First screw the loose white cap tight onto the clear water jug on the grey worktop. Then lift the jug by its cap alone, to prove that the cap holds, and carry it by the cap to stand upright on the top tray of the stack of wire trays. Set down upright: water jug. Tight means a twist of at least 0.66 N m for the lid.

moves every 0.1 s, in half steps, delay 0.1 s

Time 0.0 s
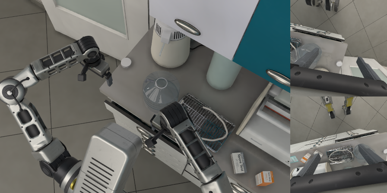C566 R520753323500600500419500558110e554720263 L452778395500600500418500558110e390730359

hold
L498500501
L495502503499496498500
L487502510501488497500
L478504518501480495500
L468508521500474493500e473510493
L461512525499468491500e468512489
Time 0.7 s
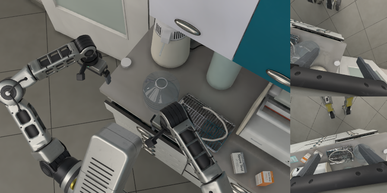C566 R520753323500600500419500558110e554720263 L449779397502600500414502551110e388732358

L454516529497460488500e461520488
L447524533496454486500e456528488
L443532533495450484500e454534488
L442540531493446483500e451540487
L443548529490442483500e451548487
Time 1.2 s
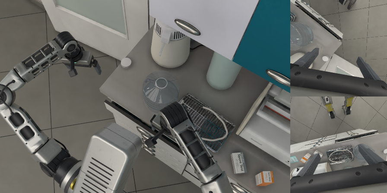C566 R520753323500600500419500558110e554720263 L436784405514599501402514514110e376738355

L446560527486440480500e452556489
L453574523482440478500e456564491
L464584518478440478500
L479594512475440480500
L495602507473444481500e478580501
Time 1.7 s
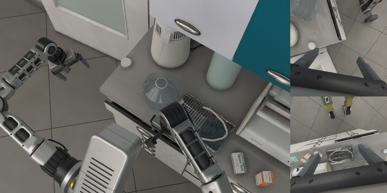C566 R520753323500600500419500558110e554720263 L423802412534594499415530456110e364755353

L510606506476452482500e484590505
L515606514488470491500e498586513
Re500498500 L512596532509496504500e510578517
L501580550531520517500e517566520
L504558567547536526500e527558526
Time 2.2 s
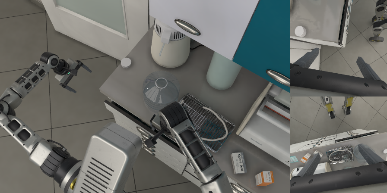C566 R520753323500600500419500558110e554720263 L424831416544590500439530427110e362778355

L507542572550542531500e529544527
L514524575550544534500e536538530
L525510575549544536500e539528531
L541502566544540537500e545522534
L560494555539534531500e552518537
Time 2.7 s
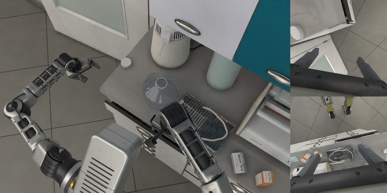C566 R520753323500600500419500558110e554720263 L428841436524593528410532471110e371790363

L577492541533528525500e552514534
L585488527530524520500e551504533
L589482518527520514500e550496531
L586476513523518512500e548492527
L579472509523516512500e544490523
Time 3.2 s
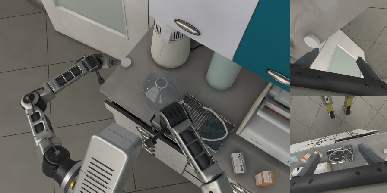C566 R520753323500600500419500558110e554720263 L450838446514585551401514504110e385792373

L570470508522514510500e539490519
L560472504520512507500e535488517
L550474503517510506500e529486513
L541476504515508505500e525486511
L529482502511506503500e518492508
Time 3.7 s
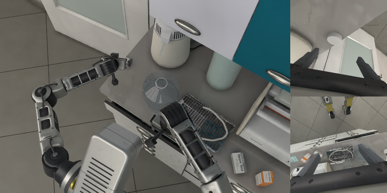C566 R520753323500600500419500558110e554720263 L468830447515574565402503518110e396789378

L519488501507504500500e509494504
L509496499503502501500
L503498501501502502500
hold
hold
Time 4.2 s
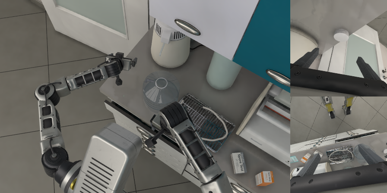C566 R520753323500600500419500558110e554720263 L473828448515571569402500522110e399788379

hold
L501508502499500498475
L502518503
L502532508
L502542511
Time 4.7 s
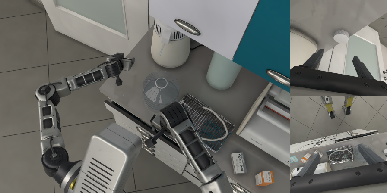C566 R520753323500600500419500558110e554720263 L473829448516571569402500522085e399788379

L503550512
L505552516
L504550514
L503542512
L502532511
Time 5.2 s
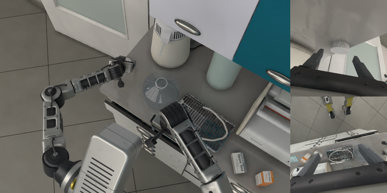C566 R520753323500600500419500558110e554720263 L474844452516571569402500522085e403794379

L501522506
L499510503
L501502502
hold
hold
R500500500500500500460 L500500500500500500460
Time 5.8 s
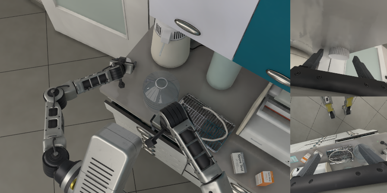C566 R520753323500600500419500558110e554720263 L474848454516571569402500522085e405796379

R500500500500500500460 L500500500500500500460
R500500500500500500470 L500500500500500500460
L500500500500500500460
R501502502 L500498500500500500490
R508508509505494497500 L500484500500500500490
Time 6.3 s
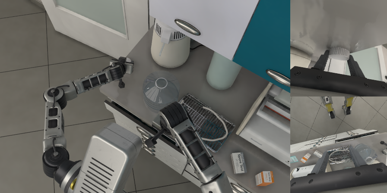C566 R520753323500600500419500558060e554720263 L474848454516571569402500522053e405796379

R518518519511486491500 L501468497500498500490
R533530534519478489500 L504444491
R545540546527470487500 L504424484500496500500e491468505
R552548553533464485500 L509410472500492500500e494462506
R554550557536462486500 L512404461500490500500e499466505
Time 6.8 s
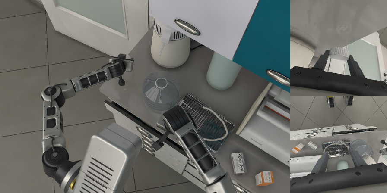C566 R527760330507599514410500544060e559724262 L475836452515571569402501520053e403791379

R556552557538462490500 L514400457500490500500e506468506
R556552557539462491500 L514402457498490501500e514462508
R556552557538462494500 L525406451498488501500
R555552556538462498500e550572466 L535412445500486500500
R557552555539462500500e546574464 L548426440500484500500
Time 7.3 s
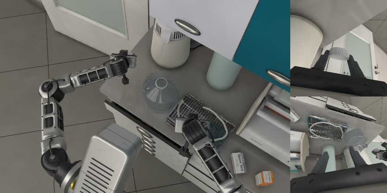C566 R542774346504587550400500509060e573739255 L479809440508571570401501511053e406782381

R557552555540462502500e539580468 L561442434500482500500
R553552552538464506500 L574462432501480502500
R550546547533466509500 L580478430501478502500
R540534537526474508500 L583490431500480500500
R528524525519484505500 L584500433500482500500e603474477
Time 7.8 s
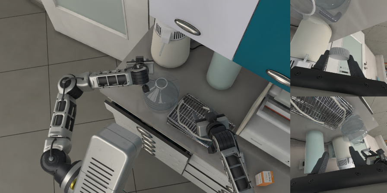C566 R555787359483567572403500477060e582760249 L494796423497571571400500496053e429775382

R514512513 L578504439500482500500e591452470
L568502446500484500500e581446464
R500498500 L550502462499490498500e559462470
L532500475499494498500e538474478
L515500489e519488489
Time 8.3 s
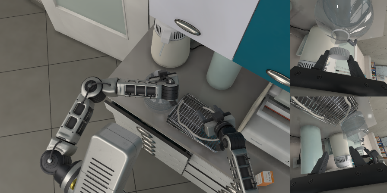C566 R561791363473557577406500467060e583766249 L514795406485570569402500479053e452765374

L505500497e505496497
hold
hold
L497514499500500500505e498496501
L496526498500498500500e500496500
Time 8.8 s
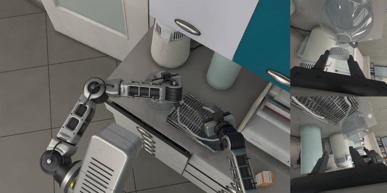C566 R561791363473558577406500467060e583766249 L517796404484571569403500477053e454763372

L497528499500490500500e509500495
L499526498500482500500e521498488
L499522498500476500500e529498483
L499518498500474500500e532496479
L498522497497474499500e530498480
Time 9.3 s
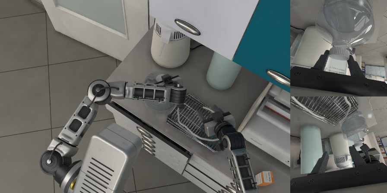C566 R561791363473558577406500467060e583766249 L516802404474570567407500463053e458762370

L499522498497480499500e521504485
L501510497499500498500
L503508498500524500500
L504508500497548502500
L506508499497566502500
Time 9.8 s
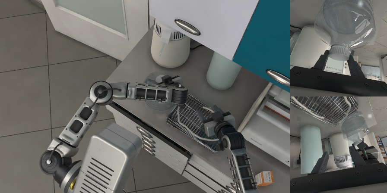C566 R561791363473558577406500467060e583766249 L516804404475570567407501464053e460761369

L506510499498582501500
L506510499498590501500
L505508497498594504500
L504510495499594503500
L504510495498594501500e391520515
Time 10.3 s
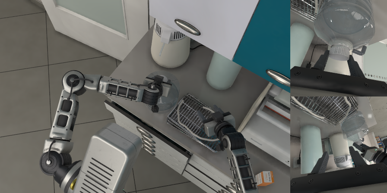C566 R561791363473558577406500467060e583766249 L518804404529571565409501541053e434761379

L503510494499592503500e406518506
L501510495501584502500e431516501
L500510493501574502500e449522500
L499510494501568502500e470526501
L498512497499566503500e485528502
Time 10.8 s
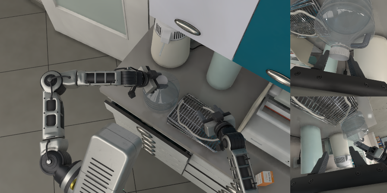C566 R561791363473558577406500467060e583766249 L519804403566570526463501593053e412765381

L498510497501566502500e502538503
L498510497501568502500e516550504
L496510498501572502500
L496508498500566500500
L496508500500548500500
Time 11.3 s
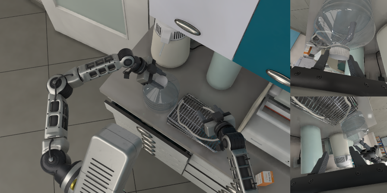C566 R561791363473558577406500467060e583766249 L519805401568571481525501597053e415775382

L497508502502530499500
L497508502
hold
hold
L498508504501500502522
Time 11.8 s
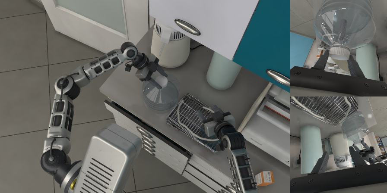C566 R561791363473558577406500467060e583766249 L519805401564570469543501590053e422777383

hold
hold
hold
L500498500502494499500
L501500502500478500500
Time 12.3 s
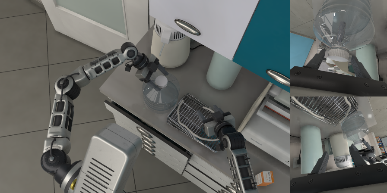C566 R561791363473558577406500467060e583766249 L519806401564571469543501590075e422778383

L499500503500460500500
L500498504501442502500e450474497
L500498504501432502500e456458496
L501498502499432498500
L499500503499436498500e485462495
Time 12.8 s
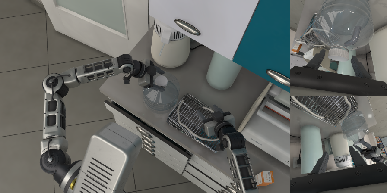C566 R561791363473558577406500467060e583765249 L519805402570571503495500600075e412772382

L499500503500436500500e506452494
L499498503500432500500
L498498504499430498500
L499498505499426498500
L499498505500416500500e580474495
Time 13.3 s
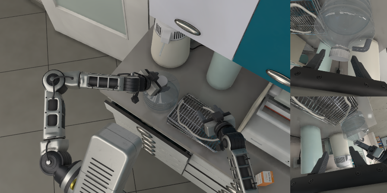C566 R561791363473558577406500467060e583766249 L518805403555571544437500578075e415763381

L497498502500408500500
L495498503500406500500e612480479
L494500501500408500500
L495498499500410500500
L495500496500422500500
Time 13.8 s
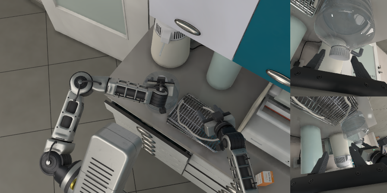C566 R561791363473558577406500467060e583766249 L517805404503570571400500504075e442758377

L496500498500442500500
L497500499500464500500
hold
L500500500500498500500
Le499492498
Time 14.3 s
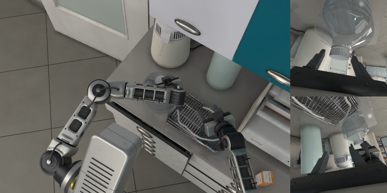C566 R561791363473558577406500467060e583766249 L517804403476571567406500466075e458761370

L500502500
hold
hold
L500500500500500500460
L500500500500500500460
L500500500500500500460
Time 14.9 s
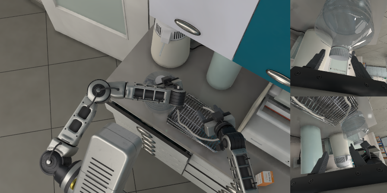C566 R561791363473558577406500467060e583766249 L517805403477571567406500466067e458760369

L503500501500500500490
L503500501500506500490
L503500501500516500490
R495502503 L503500501500532500500
R483508510 L505500501500550500500
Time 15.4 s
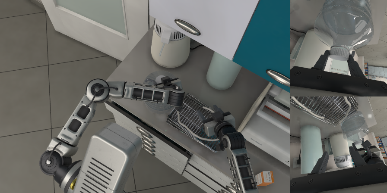C566 R561791363473558577406500467060e583766249 L517805403480570568404500471053e456759370

R465518520 L505500501498566501500
R446526534 L506500499498578501500e407492531
R432532542 L505502497500584500500
R427536545e484486560 L505502497498586501500
R425538546e480484565 L507502496498588501500
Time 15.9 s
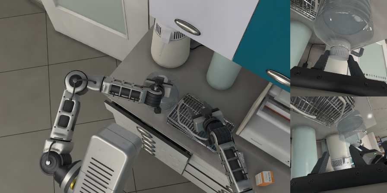C566 R551795369473558577406500467060e582765258 L518805404519570569403500526053e434758379

R423536547e474486571 L506504494498588501500
R427536545 L505504493498582501500
R435532540 L505504493498572501500e452506498
R444530535 L503504494499566503500
R457534530 L502504492501560502500
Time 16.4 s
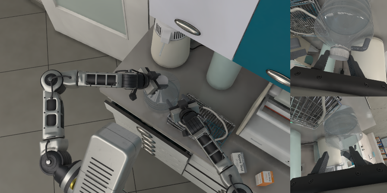C566 R529806383473558577406500467060e575762276 L519805403564571531456500590053e412762381

R472540523 L501504495498554501500
R485536514 L501504495498546501500
R495528507 L501504495501540502500
R498516504 L500504496501538502500
L500504496500538500500
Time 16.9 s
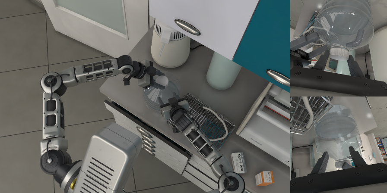C566 R522815388473557577406500467060e571768284 L519805402571571498502500600053e411769382

R498512501 L501504495501538502500
L501504495501538502500
L501504495500534500500e533504501
L501504495500528500500
L501502495500518500500
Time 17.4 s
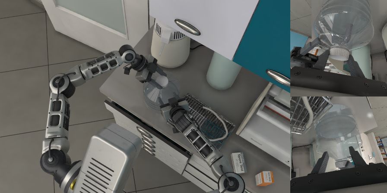C566 R522815388473557578406500467060e572768284 L519805402567570477533500595053e418774382

hold
L501502495500504500500
hold
L501502495500502500522
hold
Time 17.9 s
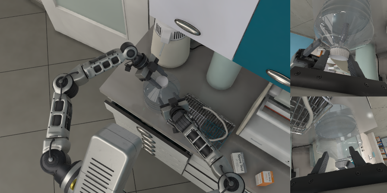C566 R522815388473557578406501467060e572768284 L519805401564570470542500591053e421774382

hold
hold
L499502503
L500502504499488503500
L500502504499470503500
L501502506501450502500
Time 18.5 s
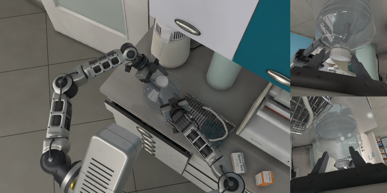C566 R522815388473557578406501467060e571768284 L519805401565571472540501592075e420774382

L501500509502436499500e450464494
L500498507499438498500e463452492
L499498505499450498500
L499500503499466498500
hold
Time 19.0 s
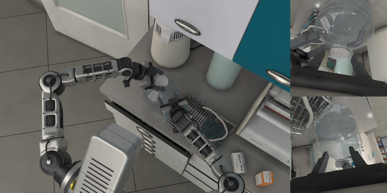C566 R522815388473557578406501467060e571768284 L519805402570571507490500600075e410765381

L499502503498496501500
hold
hold
L501502502500500500460
L501502502500500500460
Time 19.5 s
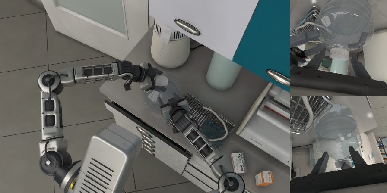C566 R522815388473557578406501467060e572768284 L519805402570571512483500599075e410763381

L501502502500502500460
L500502500500502500460
L500502500500500500490
L500502500500500500490
L500502500500506500490
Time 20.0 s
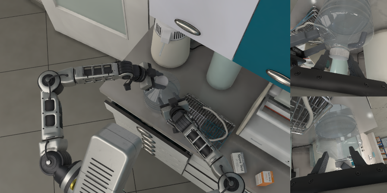C566 R522815388473557578406501467060e572768284 L519805402570570512483500599053e410764381

L500502500500518500500
L500502500501532502500
L499504498499542503500
L501504497500550500500
L501504497500552500500
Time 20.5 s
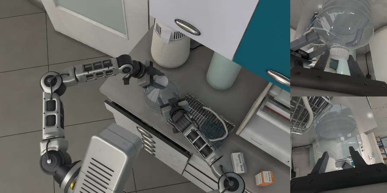C566 R522815388473557578406501467060e572768284 L519805402571571496505500600053e412768382

L501504497500548500500
L501504497500538500500
L499504498500524500500e525498499
L499504498
hold
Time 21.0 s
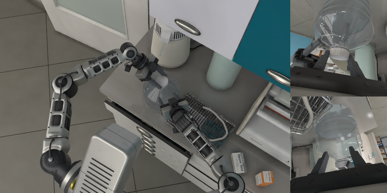C566 R522815388473557578406501467060e572768284 L519805401565570470542500591053e421773382

hold
L499504498501502502523
hold
L501502502500500500500
hold
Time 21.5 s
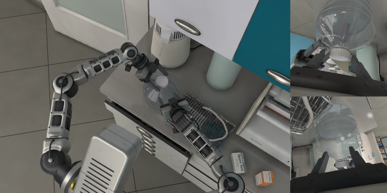C566 R522815388473557578406501467060e571768284 L519805401564571469543500590076e421772382

R498510501
R499500498
R501486495e501480495 L501502502500496500500
R513464486 L501500502500484500500
R527448475 L499500503501470502500
R547454466 L500500504501450502500
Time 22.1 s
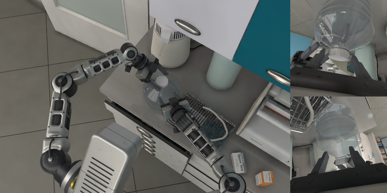C566 R523811387473558577406500467060e572765283 L519806401565571473538500592076e420772382

R562464459 L500498504500436500500
R563470461 L499498503500434500500e466450490
R556474465 L501498502499438498500
R553478467e518500451 L499500503499440498500
R551476468e514502453 L499502503498440501500e515462494
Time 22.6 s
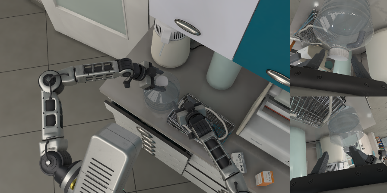C566 R538801377473558577406500467060e579762267 L519805402570571511485500599076e410762380

R553476467e514506453 L498500504498440501500e523488500
R554476466e512508454 L499500505500438500500e534510506
R554476466e511510455 L499500505502428499500
R556476465e508510458 L498498504501416497500
R547480470e505506465 L498496504501412497500
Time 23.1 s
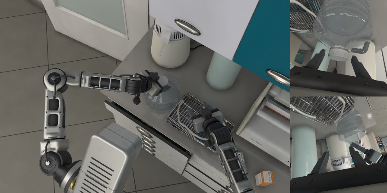C566 R551795368473558577406500467060e582764254 L518806403555571544438500578076e419758380

R533486481 L496498505500414500500
R517492493 L495500503500430500500
R505498497 L496500500500452500500
L497500499500474500500
R500500500 L499500498500490500500
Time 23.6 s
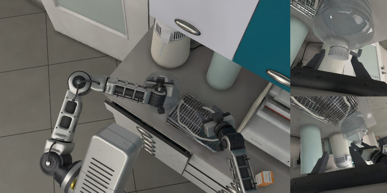C566 R560791363473558577406500467060e583765249 L517805404510570570401501514076e441755376

hold
hold
L500500500500500500460
L499500503500500500460
L501500502500500500460
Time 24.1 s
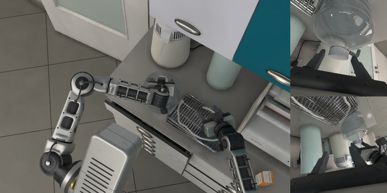C566 R560791363473558577406500467060e583765249 L517805404507570571400501509076e443755375

L498502501498500501490
L498502501500500500490
R490504506 L498502501500508500490
R478510513 L498502501500520500500
R460520526 L499502503500538500500
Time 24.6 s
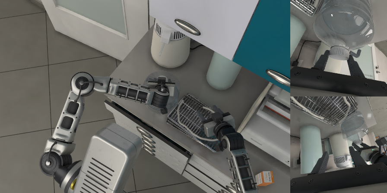C566 R560791363473558577406500467060e583765249 L518805404508571570401500511053e442755376

R443528538 L501502502498554501500
R429534546e488486558 L501502502500564500500e419506517
R424536549e481480567 L502504499500572500500
R422538550 L503504498498576501500
R425538550 L503504498498576501500
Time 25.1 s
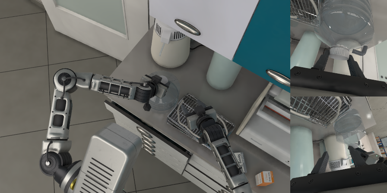C566 R544799373473558577406500467060e580762262 L518805403542571557419500559053e424757380

R429536546 L502506496498572501500
R438532541 L502506496500568500500
R447532536e473506553 L501506495500562500500
R462538529e477512544 L501506497500556500500
R475540521 L502506499500552500500
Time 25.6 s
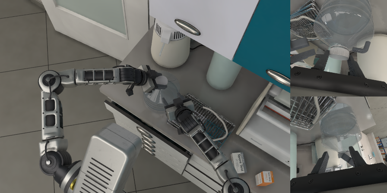C566 R525808385473558577406500467060e573762280 L519805403568571520471500596053e410764381

R489536513 L502506499500546500500
R495524507 L502506496500540500500
R500512504 L502506496500538500500
R504512502 L501506495500540500500e528514505
L501506495500542500500
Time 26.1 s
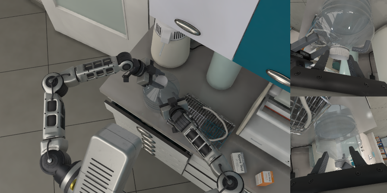C566 R521815389472557578406500467060e571767285 L519805402570571492511500599053e412771382

L501506495500540500500
L499506491500538500500
L500506488500532500500
L500506488499522503500
L498506489499514503500
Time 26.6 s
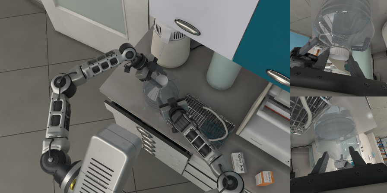C566 R521815389473557578406500467059e571767285 L519805403567570475536500593053e420774382

hold
hold
R505490501
R512468493
R531446470500508500500
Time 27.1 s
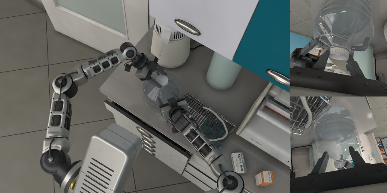C566 R522814388473558577406500467060e571766285 L519805402565570471541499591053e421774382

R555436443497518499500e529458435 L499504494
R575442426495526499500e531456417 L497494495
R584452417493530500500e529466407 L496480498
R589456411493532500500e526478402 L497456499
R591454410493534500500e521482400 L498430501
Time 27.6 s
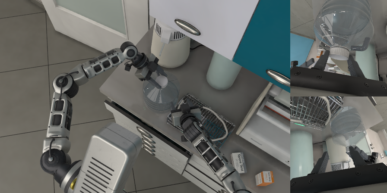C566 R535801376485560579402500482060e578756266 L518805402564571470543500590053e421773382

R591454410493534500500e512486405 L497414502
R589456411493534500500e508494405 L497420502
R589458411491532501500e502500408 L511428491501494497500
R590458408491532501500e498506413 L530440476501490497500
R592456407492534502500e495512420 L550460462499484498500
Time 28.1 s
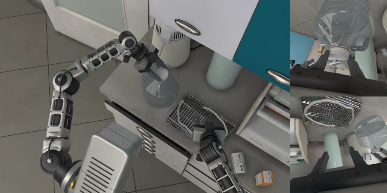C566 R562788349512565575401500516060e581754240 L519787402564571471541501591053e424765381

R591456410494534501500e493516428 L563484454499480498500
R587458415494532501500e491516441 L569494448499480498500
R580462419494530501500 L568494449501480497500
R561470437494524501500 L568492449501478497500e538476490
R539480459497516502500 L569494451499478498500e544470484
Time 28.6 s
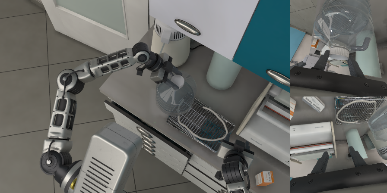C566 R584777328530569566409500542060e578758221 L534783391568571481527501596053e430759380

R518490480 L569492451499478498500e549470481
R507496492 L566494450502480499500e551472477
L562498452501482497500e552474474
L557504458499486498500e552482474
L549510465499492498500e545492478
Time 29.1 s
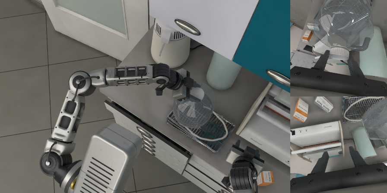C566 R591774320536571561414500550060e578760219 L555783375570571496505500600053e444752374

L539514468502496499500e538498482
L528514477e527502487
L519510484e518504492
L508502493e510502497
Le500498500
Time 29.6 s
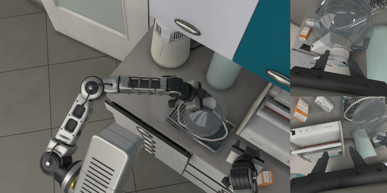C566 R591774320536571561414500550060e578760219 L565788368570571499501500600053e454752369

hold
L497494499499500498500
hold
hold
hold
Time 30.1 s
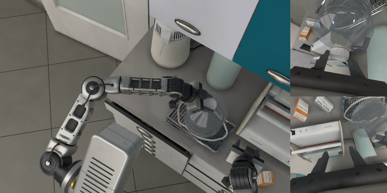C566 R591774320536571561414500550060e578759219 L566788368570571499501501600053e455752369

hold
L496500498
L496508498
L497516499
L498516501
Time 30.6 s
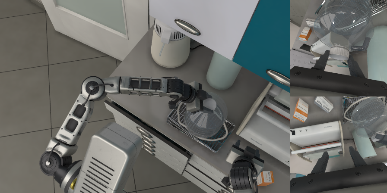C566 R591774320536571561414500550060e578759219 L565790367570571499501501600053e454753369

L497512499
L496510498
L499504498
hold
hold
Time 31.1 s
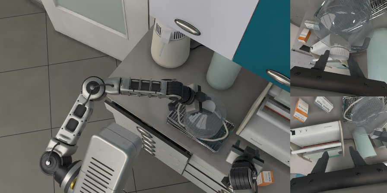C566 R591774320536571561414500550060e578759219 L565794367571571499501500600053e454754370

L500504500500500500538
hold
hold
hold
L497500499
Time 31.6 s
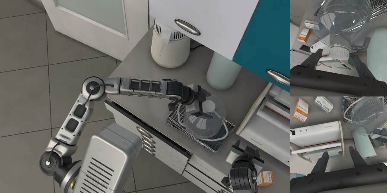C566 R591774320536571561414500550060e578759219 L565794367571571499501500600091e454754370

L491490501
L479478500
L461464500e460470507
L442454499
L421454500
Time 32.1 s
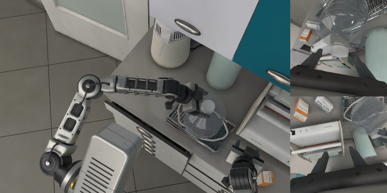C566 R591774320536571561414500550060e578760219 L561789367571571499501500600091e450751371

L408458500
L408464500
L420470498e422484506
L443478498
L463488501
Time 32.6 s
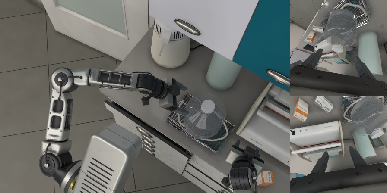C566 R591773320536571561414500550060e578760219 L538778368571570499501500600091e427745375

L482496501
hold
L499498498
hold
L500500500
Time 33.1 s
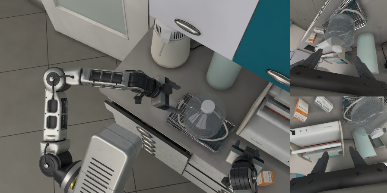C566 R591774320536571561414500550060e578760219 L533777368571571499501500600091e422744375

hold
hold
hold
hold
hold
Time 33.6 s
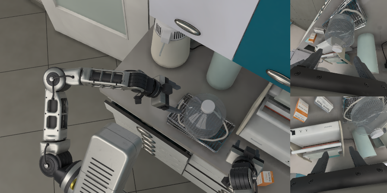C566 R591774320536571561414500550060e578760219 L533777368571571499501500600091e422744375

hold
hold
hold
hold
hold
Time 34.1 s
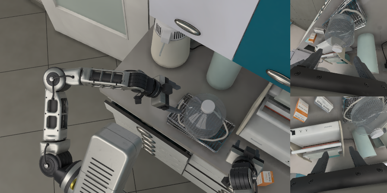C566 R591773320536571561414500550060e578760219 L533777368571571499501500600091e422744375

done
